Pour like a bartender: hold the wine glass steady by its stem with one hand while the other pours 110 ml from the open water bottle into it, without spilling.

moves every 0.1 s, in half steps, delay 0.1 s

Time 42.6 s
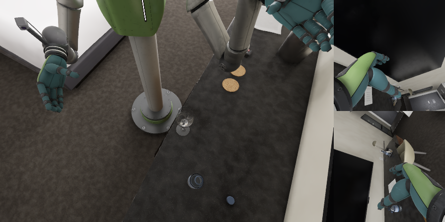C564 R426593313575496434438532428096t515488623i521606624m504606625r487607622l472604602e370651407 L562546314458488410410489543096t515512623i521394624m504394625r487393622l472396602e569634376

hold
R502502499t500506501i500494501m500494500r500494500l500496502 L499506498
R504506501499496502500t500511501i500489501m500488500r500488500l500491504 L499514496503502497500
R511516501499492504500t500511501i500488501m500488500r500488500 L499528490505506494500
R517526501498490509500t500512500i500488500m500488500r500488500 L499544484508510491500
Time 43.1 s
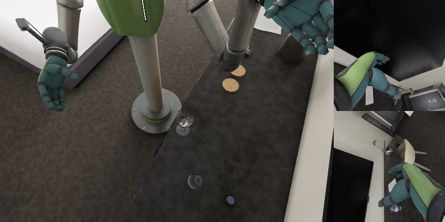C564 R427594313577497436440530426087t515496624i521597626m504598625r488598622l472598605e369651408 L561548314457490410411490544096t515512623i521394624m504394625r487393622l472396602e568635377

R527538500497486511500t500512500i500489500m500488500r500488500l501495503 L499566475511512488500
R538550502498480513500t500512500i500489500m500488500r500488500l501491503 L497582470512514484500
R545562504496478516500t500505500i500499500m500499500r500494500l501491503 L497590468512516484500e483544565
R549570503495478518500t501515499i500493500m500497500r500495500l500491501 L498596465513516486500e486538567
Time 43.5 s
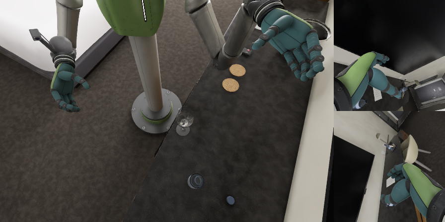C564 R434604313584503445447524419059t515510624i521583626m504584625r488584622l473590609e367651412 L560564308448502415415495552096t515512623i521394624m504394625r487393622l472396602e565643385

R551572504497476518500t500503500i500497500m500497500r500498500 L498600465513514486500e485532563
R553574503497476518500t500508500i500494500 L498602465513514486500e488528558
R553574503496478516500t501518497i500488499m500491499 L498600465511514488500e490520551
R553576503496480516500t500497500i500500499m500499500 L498600465511512488500
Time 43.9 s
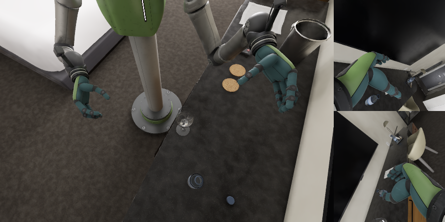C564 R446620315591513460459515410048t515517624i521579626m504581625r488581622l472583609e363650414 L560586301440515422421498561096t515512623i521394624m504394625r487393622l472396602e562651399

R553574503498480515500i500503500 L498600465511512487500
R553572503498480513500e499494482 L498598465511512487500
R553574503498482513500m500501500e502494479 L500598465509512489500
R551576504498482515500 L498598465509512489500
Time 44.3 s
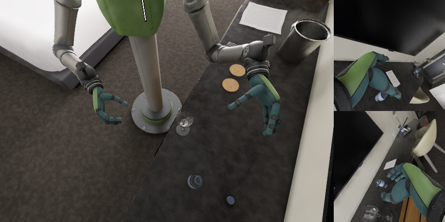C564 R458637316594522474471509405051t515514624i521580625m504580625r488581622l472583609e363649412 L559608293435527429427500568096t515512623i521394624m504394625r487393622l472396602e561653407

R554574505498482513500 L496600464511512488500
R555574503498482513500 L496600464511510488500
R555572503496482514500 L496600464509510489500
R555572503496482514500 L496598464509510489500
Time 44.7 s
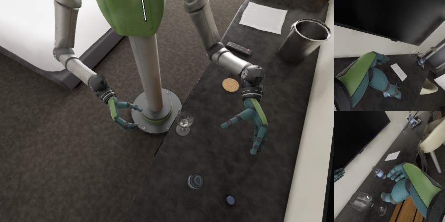C564 R469653317594531486484505401051t515514624i521580626m504580625r488581622l472583609e366649407 L558631286431537438433501574096t515512623i521394624m504394625r487393622l472396602e562653410

R557572504498482513500 L495598462509510489500
R559572504498482513500 L493598460509510489500
R557566504498484513500 L489596462509510489500
R556560505498486513500 L486592460509510489500
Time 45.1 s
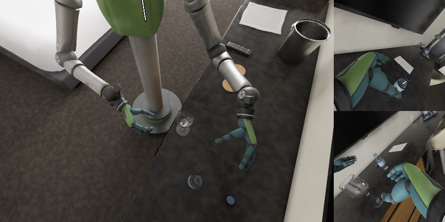C564 R482670318592540498497501400051t515514624i521580626m504580625r488581622l472583609e371649398 L556653278430547446440501580096t515512623i521394624m504394625r487393622l472396602e563652407

R549550503499488511500 L486582465510510491500
R540540503498490509500 L485568471508508491500
R530528502499494504500 L488548479505504494500
R521516502501496502500 L490530486503502497500
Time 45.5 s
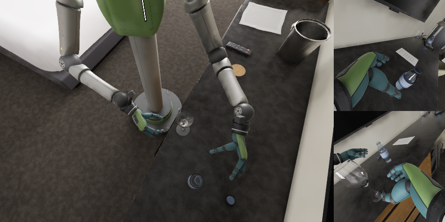C564 R492680319589546505505500400051t515514624i521580626m504580625r488581622l472583609e379648391 L553670272430555455446500584096t515512623i521394624m504394625r487393622l472396602e563650399

R511508501501498502500 L494516493
hold
R500500500
hold
Rt500501500i500499500m500499500l500499500 L500500500r500501500
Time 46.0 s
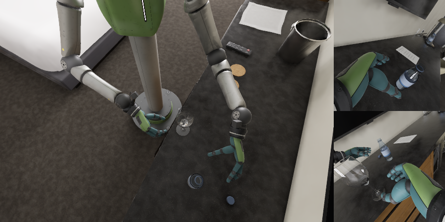C564 R494682319588547506507500400051t515514624i521580626m504580625r488581622l472583609e381648390 L551673270430556455446500584096t515512623i521394624m504394625r487393622l472396602e561651397

R506502500t500505500i500495500m500495500r500495500l500494500 L495502497t500496501i500505501m500505500r500505500l500503502
R515504502 L486506496
R532510503t500505500i500495500m500495500r500495500l500494500e529508498 L472512489i500505501m500505500r500505500l500503502
R551516504t500504500i500494500m500495500r500495500l500494500 L457520481t500495500i500504500m500505500r500505500l500504502
R568520503t500504500i500494500m500495500r500495500l500494500 L446530472t500495501i500502500m500501500
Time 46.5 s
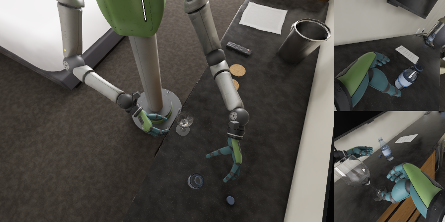C564 R497683319588547506507500400042t515518624i521575626m504575625r488577622l472577609e384649390 L548674269430556455446500584094t515508624i521400625m504399625r488398622l472398604e559651396

R574520506i500494500m500495500r500495500l500494500 L438536466t500490502i500504501m500502500
R566518506t500504500i500494500m500495500r500495500l500495500 L441534467t500498500i500501500
R551514504t500504500i500494500m500495500r500495500l500495500 L455528473t500495500i500503500m500502500
R534510501t499504500i500494500m500495500r500495500l500495500 L468522482t500503499i500499499l500499500
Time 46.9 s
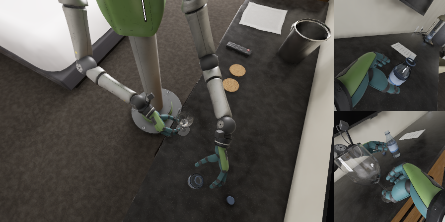C564 R512687320588547506507500400032t516522624i521568626m504569625r488571622l472570609e399653390 L536680263430556456446500584083t515500626i521403626m504401625r488402622l472402605e551653390

R523506502t499504500i500494500m500495500r500495500l500495500 L477518486l501500500
R513504502t500504500i500494500m500495500r500495500l500495500 L482512489i500498500l500501500
R506502500t500505500i500494500m500495500r500495500l500495500 L485510490
Rt500505500i500494500m500495500r500495500l500495500 L490508495t500501500
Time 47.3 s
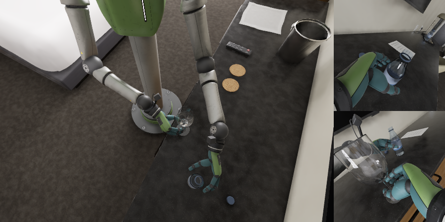C564 R518688321588547506507500400020t515527624i521561626m504563625r488564622l472564609e405654391 L530684259430556455446500584085t515503625i521403625m504402625r488402622l473403606e547653386

Rt500505500i500494500m500495500r500495500l500495500 L497502497
Rt500505500i500493500m500495500r500495500l501495500
Rt500505500m500495500r500494500l501495500
Rt500505500i500497499m500495500r500494500l500495500
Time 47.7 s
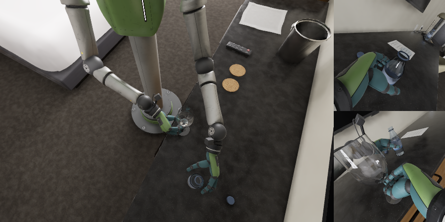C564 R518689321588547506506500400008t515532624i521554626m504557625r488558622l472558609e405654391 L529685258430556455446500584086t515504625i521402626m504402625r488402622l473406607e546653385

Rt500501500i500497499m500497500r500494500l500496500 Lt500499500i500502500m500502500r500502500l500504501
Rt500505498i500494498m500500499r500492500l500494500 L500500500t500493500i500507500m500508500r500508500l500509502
Rt501509497i499491497m500500499 Lt500489500i500511500m500512500r500512500l499513501
Rt501511496 Lt500489500i500511500m500512500r500512500l499509500
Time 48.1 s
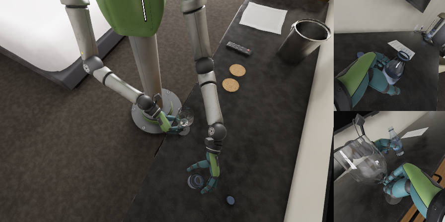C564 R518689321588547506506500400004t515534625i522553626m504553625r487551622l472552609e405654391 L529685258430556455446500584082t515502625i521405626m504405625r488405622l473412609e546653385

Rt501511497i499491497m500499499 Lt500490500i500511500m500512500r500512500
Lt500490500i500511500m500511500r500510500l500500499
Rm500498499 Lt500491500i500504500m500501500r500505500l500501500
Rm500499500 Lt500502500i500505500m500498500r500504500
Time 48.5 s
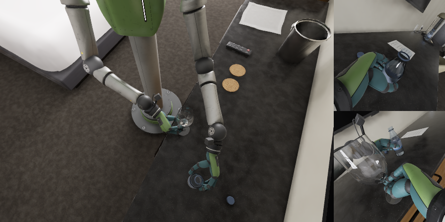C564 R518689321588547506506500400002t515535624i522552626m504553624r488547622l472549609e405654391 L529685258430556455446500584055t515489625i521419626m504419625r488420622l473421609e546653385

Lt500496499i500503499m500502499r500503500l500502500
Lt500489498i500508499m500506499
Lt501479497i500510499m500507499
L501492502t501481497
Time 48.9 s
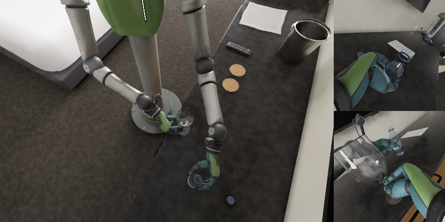C564 R518689321588547506506500400002t515535624i522552626m504552624r488547622l472549609e405654391 L529685258430556455446500584052t515488624i521421625m504420625r488424622l473423609e546653385

L501482504t501480497i500512498m500508499r500504500l500503500
L503466510498500501500i499513498m500509499l500504500
L506452521t502481497r500504499
L512442542497502497500r500504499
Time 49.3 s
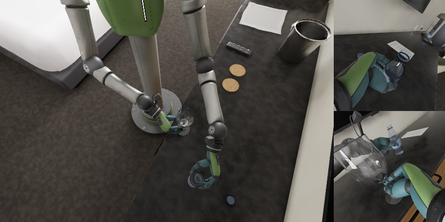C564 R518689321588547506506500400002t515535624i522552626m504552624r488547622l472549609e405654391 L529682259430556455446500584048t514485624i521422625m504421625r487425622l473425609e546653387

L518438561495502491500
L522444577491504484500t502482498i500510499m501506499r500502500
L526448582486504479500t502483498i500509499
L528456582482504474500t501484498
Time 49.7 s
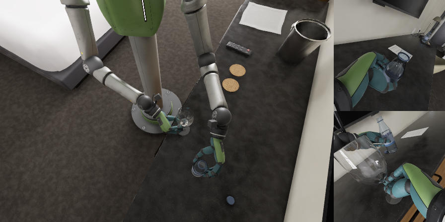C564 R518689321588547506507500400002t515535624i522552626m504552624r488547622l472549609e405654391 L533670271433559454447507585048t515486624i520423625m504422625r487427622l473427609e551656399

L524464574481506470500t501486498i500508499m500505499
L521470567480504468500t501487498i500507499
L517474560481504470500t501488498
L514476554481504470500t501488499
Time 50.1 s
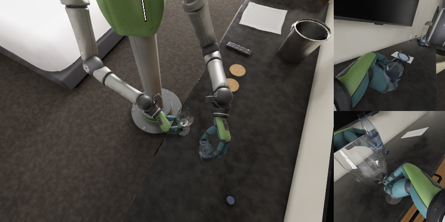C564 R518689321588547506507500400002t515535624i522552626m504553624r488547622l472549609e405654391 L539662288446565447454529584049t515486624i520423625m504422626r487427622l473427609e557656417

Rt502510497i498490496m500498499 L510478549483502470500t501486498
L505480544483502470500t501484498
L503482541481502470500
L500486537481500470500
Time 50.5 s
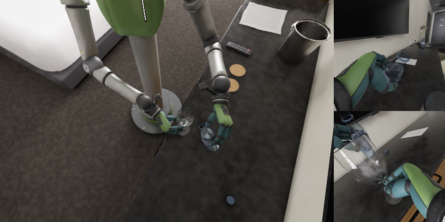C564 R518689321588547506507500400002t515535624i521552626m504552624r488547622l472549609e405654391 L542657298460568439464550579049t515487624i520423625m504423626r487427622l473427609e560654430

L497488534481500470500
L494488529481500470500
L492490523482500474500
L490492515485500477500
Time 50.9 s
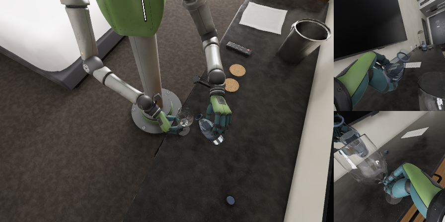C564 R518689321588547506507500400002t515535624i521552626m504552624r488547622l472549609e405654391 L542654305475566429478568570049t515487624i520423625m504423626r487427622l473427609e557654440

L491494511488502481500
L494498508492502486500
L497498505494500493500
L498500501497500497500
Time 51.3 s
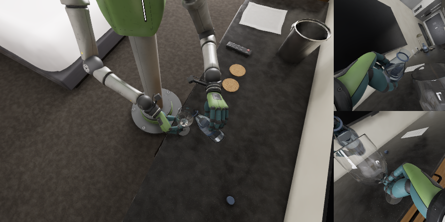C564 R518689321588547506506500400002t515535624i521552626m504552624r488547622l472549609e405654391 L541653308484562423489576564049t515487624i520423625m504423626r487427622l473427609e555654444

L498500501
hold
hold
L497494503493500490500
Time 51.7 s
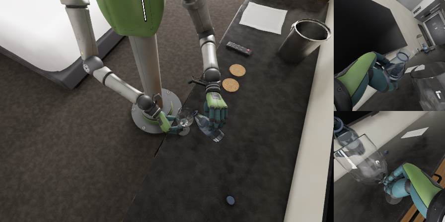C564 R518689321588547506506500400002t515535624i521552626m504552624r488547622l472549609e405654391 L540653308485561422490577563049t515487624i520423625m504423626r487427622l473427609e554654444

L495488504483500478500
L495486504480500473500i500509499m500506499r500502500l500501500
L498486501482500474500
L500482500482500474500
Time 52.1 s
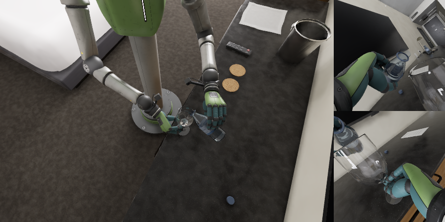C564 R518689321588547506506500400002t515535624i521552626m504552624r488547622l472549609e405654391 L540651308492555417500584555049t515487624i520423625m504423626r487427622l473427609e552654445

L502480499480500475500
L500484500483500478500r500502499l500501500
L500488500489500484500
Lt500485498i500508499
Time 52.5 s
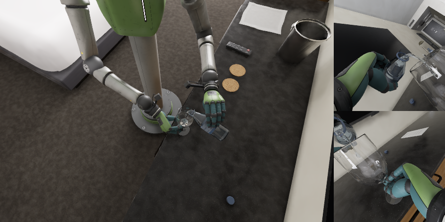C564 R518689321588547506506500400002t515535624i521552626m504552624r488547622l472549609e405654391 L540647308502544410516589543049t516487624i521424625m503423626r487428622l473428609e552655445

L500496500498500499500i500507499
hold
Lt500485499
hold
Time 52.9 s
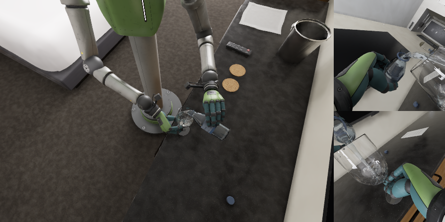C564 R518689321588547506506500400002t515535624i521552626m504552624r488547622l472549609e405654391 L540646308503541409519589541049t516488624i521424625m503424626r487429621l473428609e552655445

hold
hold
Lt500485498
hold
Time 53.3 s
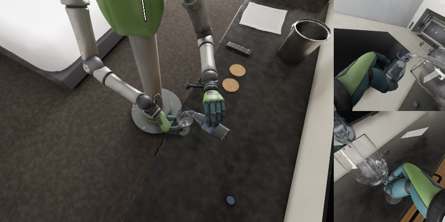C564 R518689321588547506506500400002t515535624i521552626m504552624r488547622l472549609e405654391 L540646308503541409519589541049t516488625i521424625m503424626r487429621l473428609e552655445

hold
hold
hold
hold
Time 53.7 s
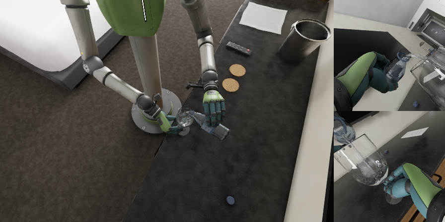C564 R518689321588547506506500400002t515535624i521552626m504552624r488547622l472549609e405654391 L540646308503541409519589541049t516488625i521424625m503424626r487429621l473428609e552655445

hold
hold
hold
hold
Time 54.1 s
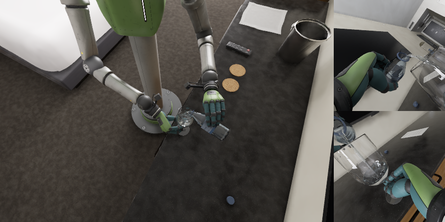C564 R518689321588547506506500400002t515535624i521552626m504552624r488547622l472549609e405654391 L540646308503541409519589541049t516488625i521424625m503424626r487429621l473428609e552655445

hold
hold
L501498502499500496500
L501498502498500494500
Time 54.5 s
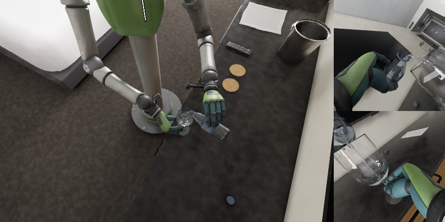C564 R518689321588547506506500400002t515535624i521552626m504552624r488547622l472549609e405654391 L540646308503541409519589541049t516488625i521424625m503424626r487429621l473428609e552655445

hold
hold
hold
hold
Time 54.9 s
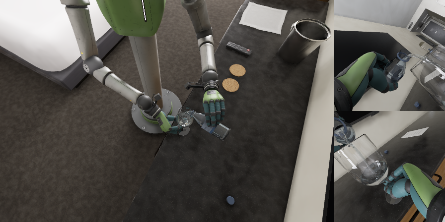C564 R518689321588547506506500400002t515535624i521552626m504552624r488547622l472549609e405654391 L540646308504541409521589540049t516488625i521424625m503424626r487429621l473428609e552654445

hold
hold
hold
hold
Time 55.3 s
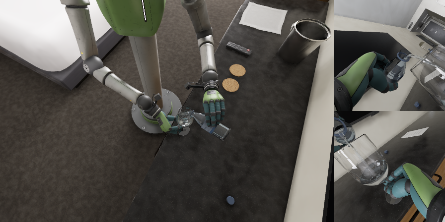C564 R518689321588547506506500400002t515535624i521552626m504552624r488547622l472549609e405654391 L540646308504541409521589540049t516488625i521424625m503424626r487429621l473428609e552654445

hold
hold
hold
L500502500504500505500
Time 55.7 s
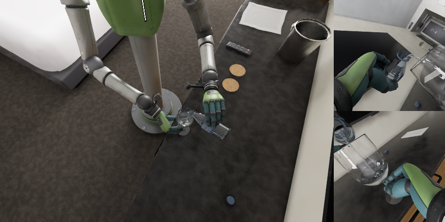C564 R518689321588547506506500400002t515535624i521552626m504552624r488547622l472549609e405654391 L540646308504541409521589540049t516488625i521424625m503424626r487429621l473428609e552654445

L499506498507500510500
L499512498512500519500
Rt503509498i499491497m500498499 L500518500518500526500
L501518502522500531500
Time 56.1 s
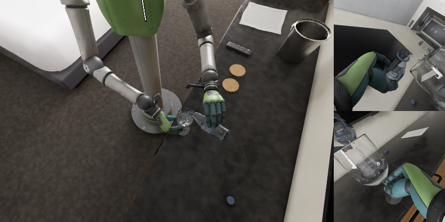C564 R518689321588547506506500400002t515535624i521552626m504552624r488547622l472549609e405654391 L540648308500545411514588545049t516488625i521424625m503424626r487429621l473428609e552655445

L499514502521500529500
L498508501513500517500
hold
hold
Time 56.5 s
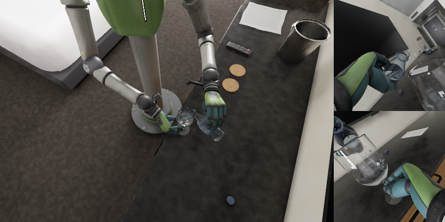C564 R518689321588547506506500400002t516535625i521552626m504551624r488547622l472549609e405654391 L539652308491557418498582557049t516488625i521424625m503424626r487429621l473428609e553654445

hold
hold
Rt502510497
hold
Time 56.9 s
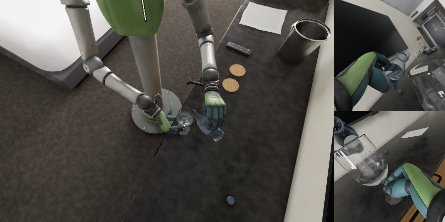C564 R518689321588547506506500400002t516534625i521552626m504551624r488547622l472549609e405654391 L539652308491557418498582557049t516488625i521424625m503424626r487429621l473428609e553654445

hold
Rt501507498i499494498 L503502497501500504500
Rt500502500i500498500m500499500 L507504494504500505500
Rt500499500i500501500m500501500r500501500l500501500 L508504491507500510500
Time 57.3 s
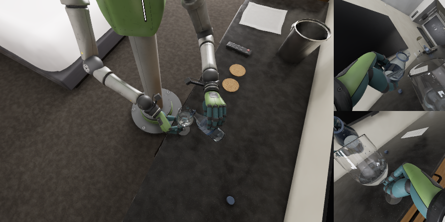C564 R518689321588547506506500400002t516535625i521552626m504551624r488547622l472549609e405654391 L540652308490557418497582557049t516488625i521424625m503424626r487429621l473428609e553654445

Rt500499500i500502500m500502500r500502500l500502500 L507502490511500516500
Rt500498499i500503500m500503500r500503500l500503500 L508504485516500520500
Rt501498499i500507501m500503500r500503500l500503500 L507508479520500525500
Rt501495499i500510500m500507500r500507500l500507500 L505512476521498529500
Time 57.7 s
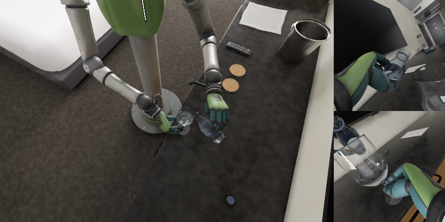C564 R518688321588547506506500400005t515532625i521552626m504553624r488548622l472550609e405654391 L541653306484562423488576564049t516488625i521424625m503424626r487429621l473428609e556654441

Rt500489500i500520498m500513501r500517500l499515501 L502512472521498529500
Rt500486500i500519498m500513501r500521500l500520500 L499514469521500529500
R500498500t499484500i500519499m500515501r500522500l500518501 L496514466519500530500
R494498500t500484500i500517500m500518501r500520500l501521500 L493516462519498530500
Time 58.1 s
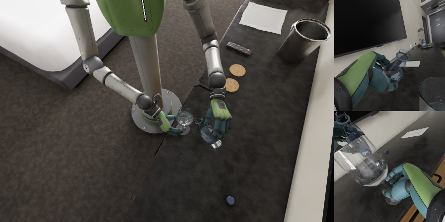C564 R518689321588547506506500400029t515522624i521568625m504564624r488563622l472564610e405654391 L541656300469569434473560575049t516488625i521424625m503424626r487429621l473428609e558655433

R485496498t500483500i500517500m500517501r500520500l501518499 L492518459521498529500
R470492498t500487500i500514500m500517500r500516500l501515498 L489520453521496529500
R458486498t500494500m500512500 L488520449521496529500
R443478496i500503500 L482522445519496530500
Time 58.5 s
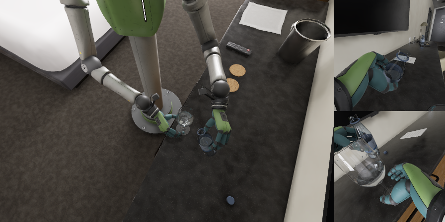C564 R514688320588547506506500400069t515503625i521589625m504584625r487588622l473588609e402654391 L539661291455569444460540582049t516488624i521424625m503424626r487429621l473428609e557656421

R434470494l500503499 L482526439519496530500
R430462495e424476489 L478532429521494529500
R434456496e426472488 L475538422521494529500
R447458497e439474491 L477546419517494524500
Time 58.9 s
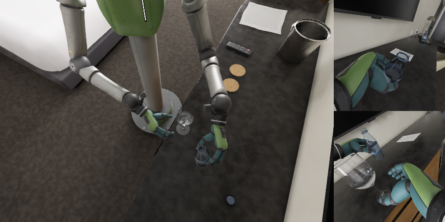C564 R501681320588547506506500400075t515502624i521592625m504592625r487592622l473593608e388651390 L534667278441566453451517585049t516488624i521424625m503424626r487429621l473428609e551657405

R462464497e456478492 L482552424511494518500
R474476497e471484494 L487552439507496508500t500487499i500506499
R485486498e482490495 L492548457502496501500
R494492502e491494498 L499538475
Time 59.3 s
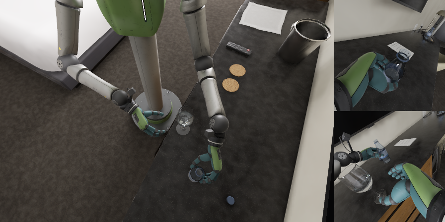C564 R491674319588547506506500400075t515502624i521592625m504592625r487592622l473593608e378646389 L529677262433561458447501585049t516488624i521424625m503424626r487429621l473428609e545655389

Re498498499 L501530487
R500500500 L501522496t501486498
L499516498
hold
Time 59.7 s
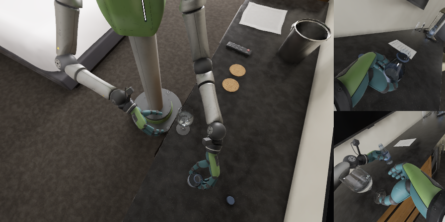C564 R491673319588547506506500400075t515502624i521592625m504592625r487592622l473593608e377645388 L529684258434561457446501584049t515488625i521424625m503424626r487429621l473428609e543654385

L500502500
hold
hold
Lt500493500i500504500m500502500r500501500
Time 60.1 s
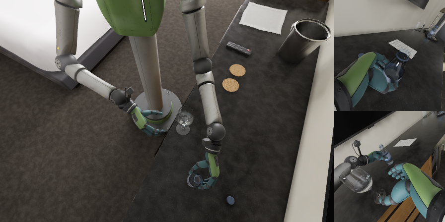C564 R491673319588547506506500400075t515502624i521592625m504592625r487592622l473593608e377645388 L529685258434562457446502584049t516488624i521424625m503424626r487429621l473428609e543654385

Lt499500500i499500500m500501500r500500501
Lt500501500i500499500m500499500r500499500l500499500
Lt500501500i500498500m500498500r500498500l500498500
Lt500501500i500497500m500497500r500497499l500497500
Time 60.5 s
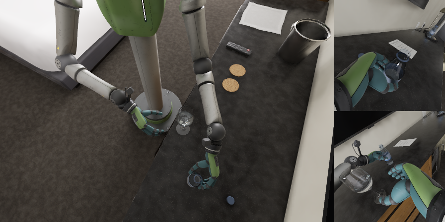C564 R491673319588547506506500400075t515502624i521592625m504592625r487592622l473593608e377645388 L529685258434562457446502584052t516490624i520423625m503423626r487429622l473428609e543654385

Lt500502500i500497500m500497500r500496500l500496500
Lt499507500i500491500m500491500r500487500l500487500
Lt499511500i500487500m500486500r500484501l500481498
Lt499509500i500487500m500487500r500484500l500483497
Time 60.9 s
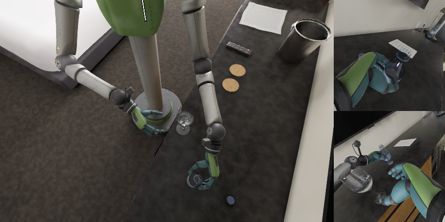C564 R491673319588547506506500400075t515502624i521592625m504592625r487592622l473593608e377645388 L529685258434562457446501584059t516493624i520419626m503419626r487423621l473422610e543654385

Lr500489500
Lt500501500m501497499
Ll500498500
L502498501t500499500
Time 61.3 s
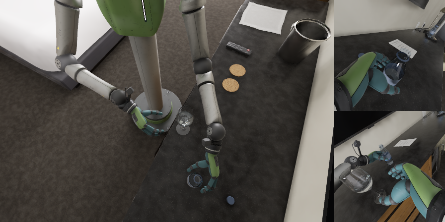C564 R491673319588547506506500400075t515502624i521592625m504592625r487592622l473593608e377645388 L529685258434562457446501584081t515502624i521406626m504406626r487406622l473405607e543654385

L508494506
L518488513
L530478518
L543466527
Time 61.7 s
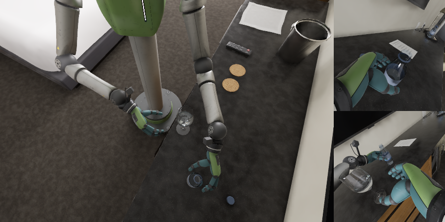C564 R491673319588547506506500400075t515502624i521592625m504592625r487592622l473593608e377645388 L531684260434562457446502584080t515501624i521406626m504406625r487406622l473404607e545654386

L554454536
L560444541
L559440539
L553444533
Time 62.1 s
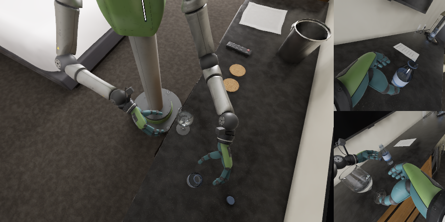C564 R491673319588547506506500400075t515502624i521592625m504592625r487592622l473593608e377645388 L542675267434562456446501584080t515501624i520406626m504406625r487406622l473404607e553653393

L541452526
L528464519500502500500
L518476511
L510488505
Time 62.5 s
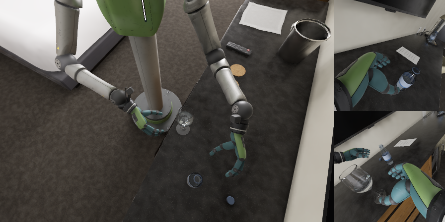C564 R491673319588547506506500400075t515502624i521592625m504592625r487592622l473593608e377645388 L551664273434562457446501584080t515501624i520406626m504406625r487406622l473404607e561651398

L503496503
hold
hold
hold
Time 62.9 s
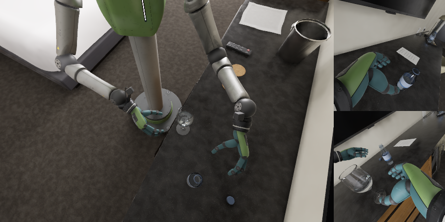C564 R491673319588547506506500400075t515502624i521592625m504592625r487592622l473593608e377645388 L552663274434562457446501584080t515501624i520406626m504406625r487406622l473404607e562651399

hold
hold
hold
hold
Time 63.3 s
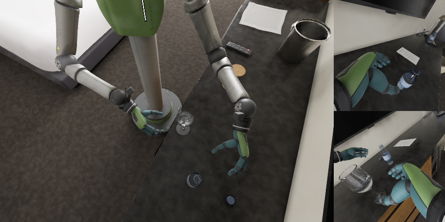C564 R491673319588547506506500400075t515502624i521592625m504592625r487592622l473593608e377645388 L553663274434562457446501584080t515501624i520406626m504406625r487406622l473404607e562651399

hold
hold
hold
hold
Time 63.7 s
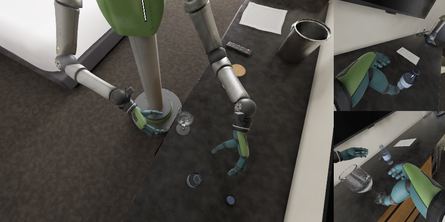C564 R491673319588547506506500400075t515502624i521592625m504592625r487592622l473593608e377645388 L552663274434562457446501584080t515501624i520406626m504406625r487406622l473404607e562651399

hold
hold
hold
hold
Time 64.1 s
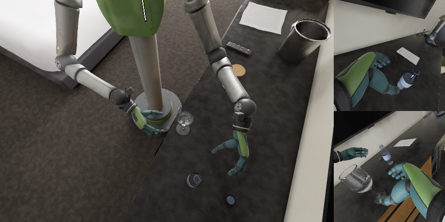C564 R491673319588547506506500400075t515502624i521592625m504592625r487592622l473593608e377645388 L552663274434562457446501584080t515501624i520406626m504406625r487406622l473404607e562651399

done
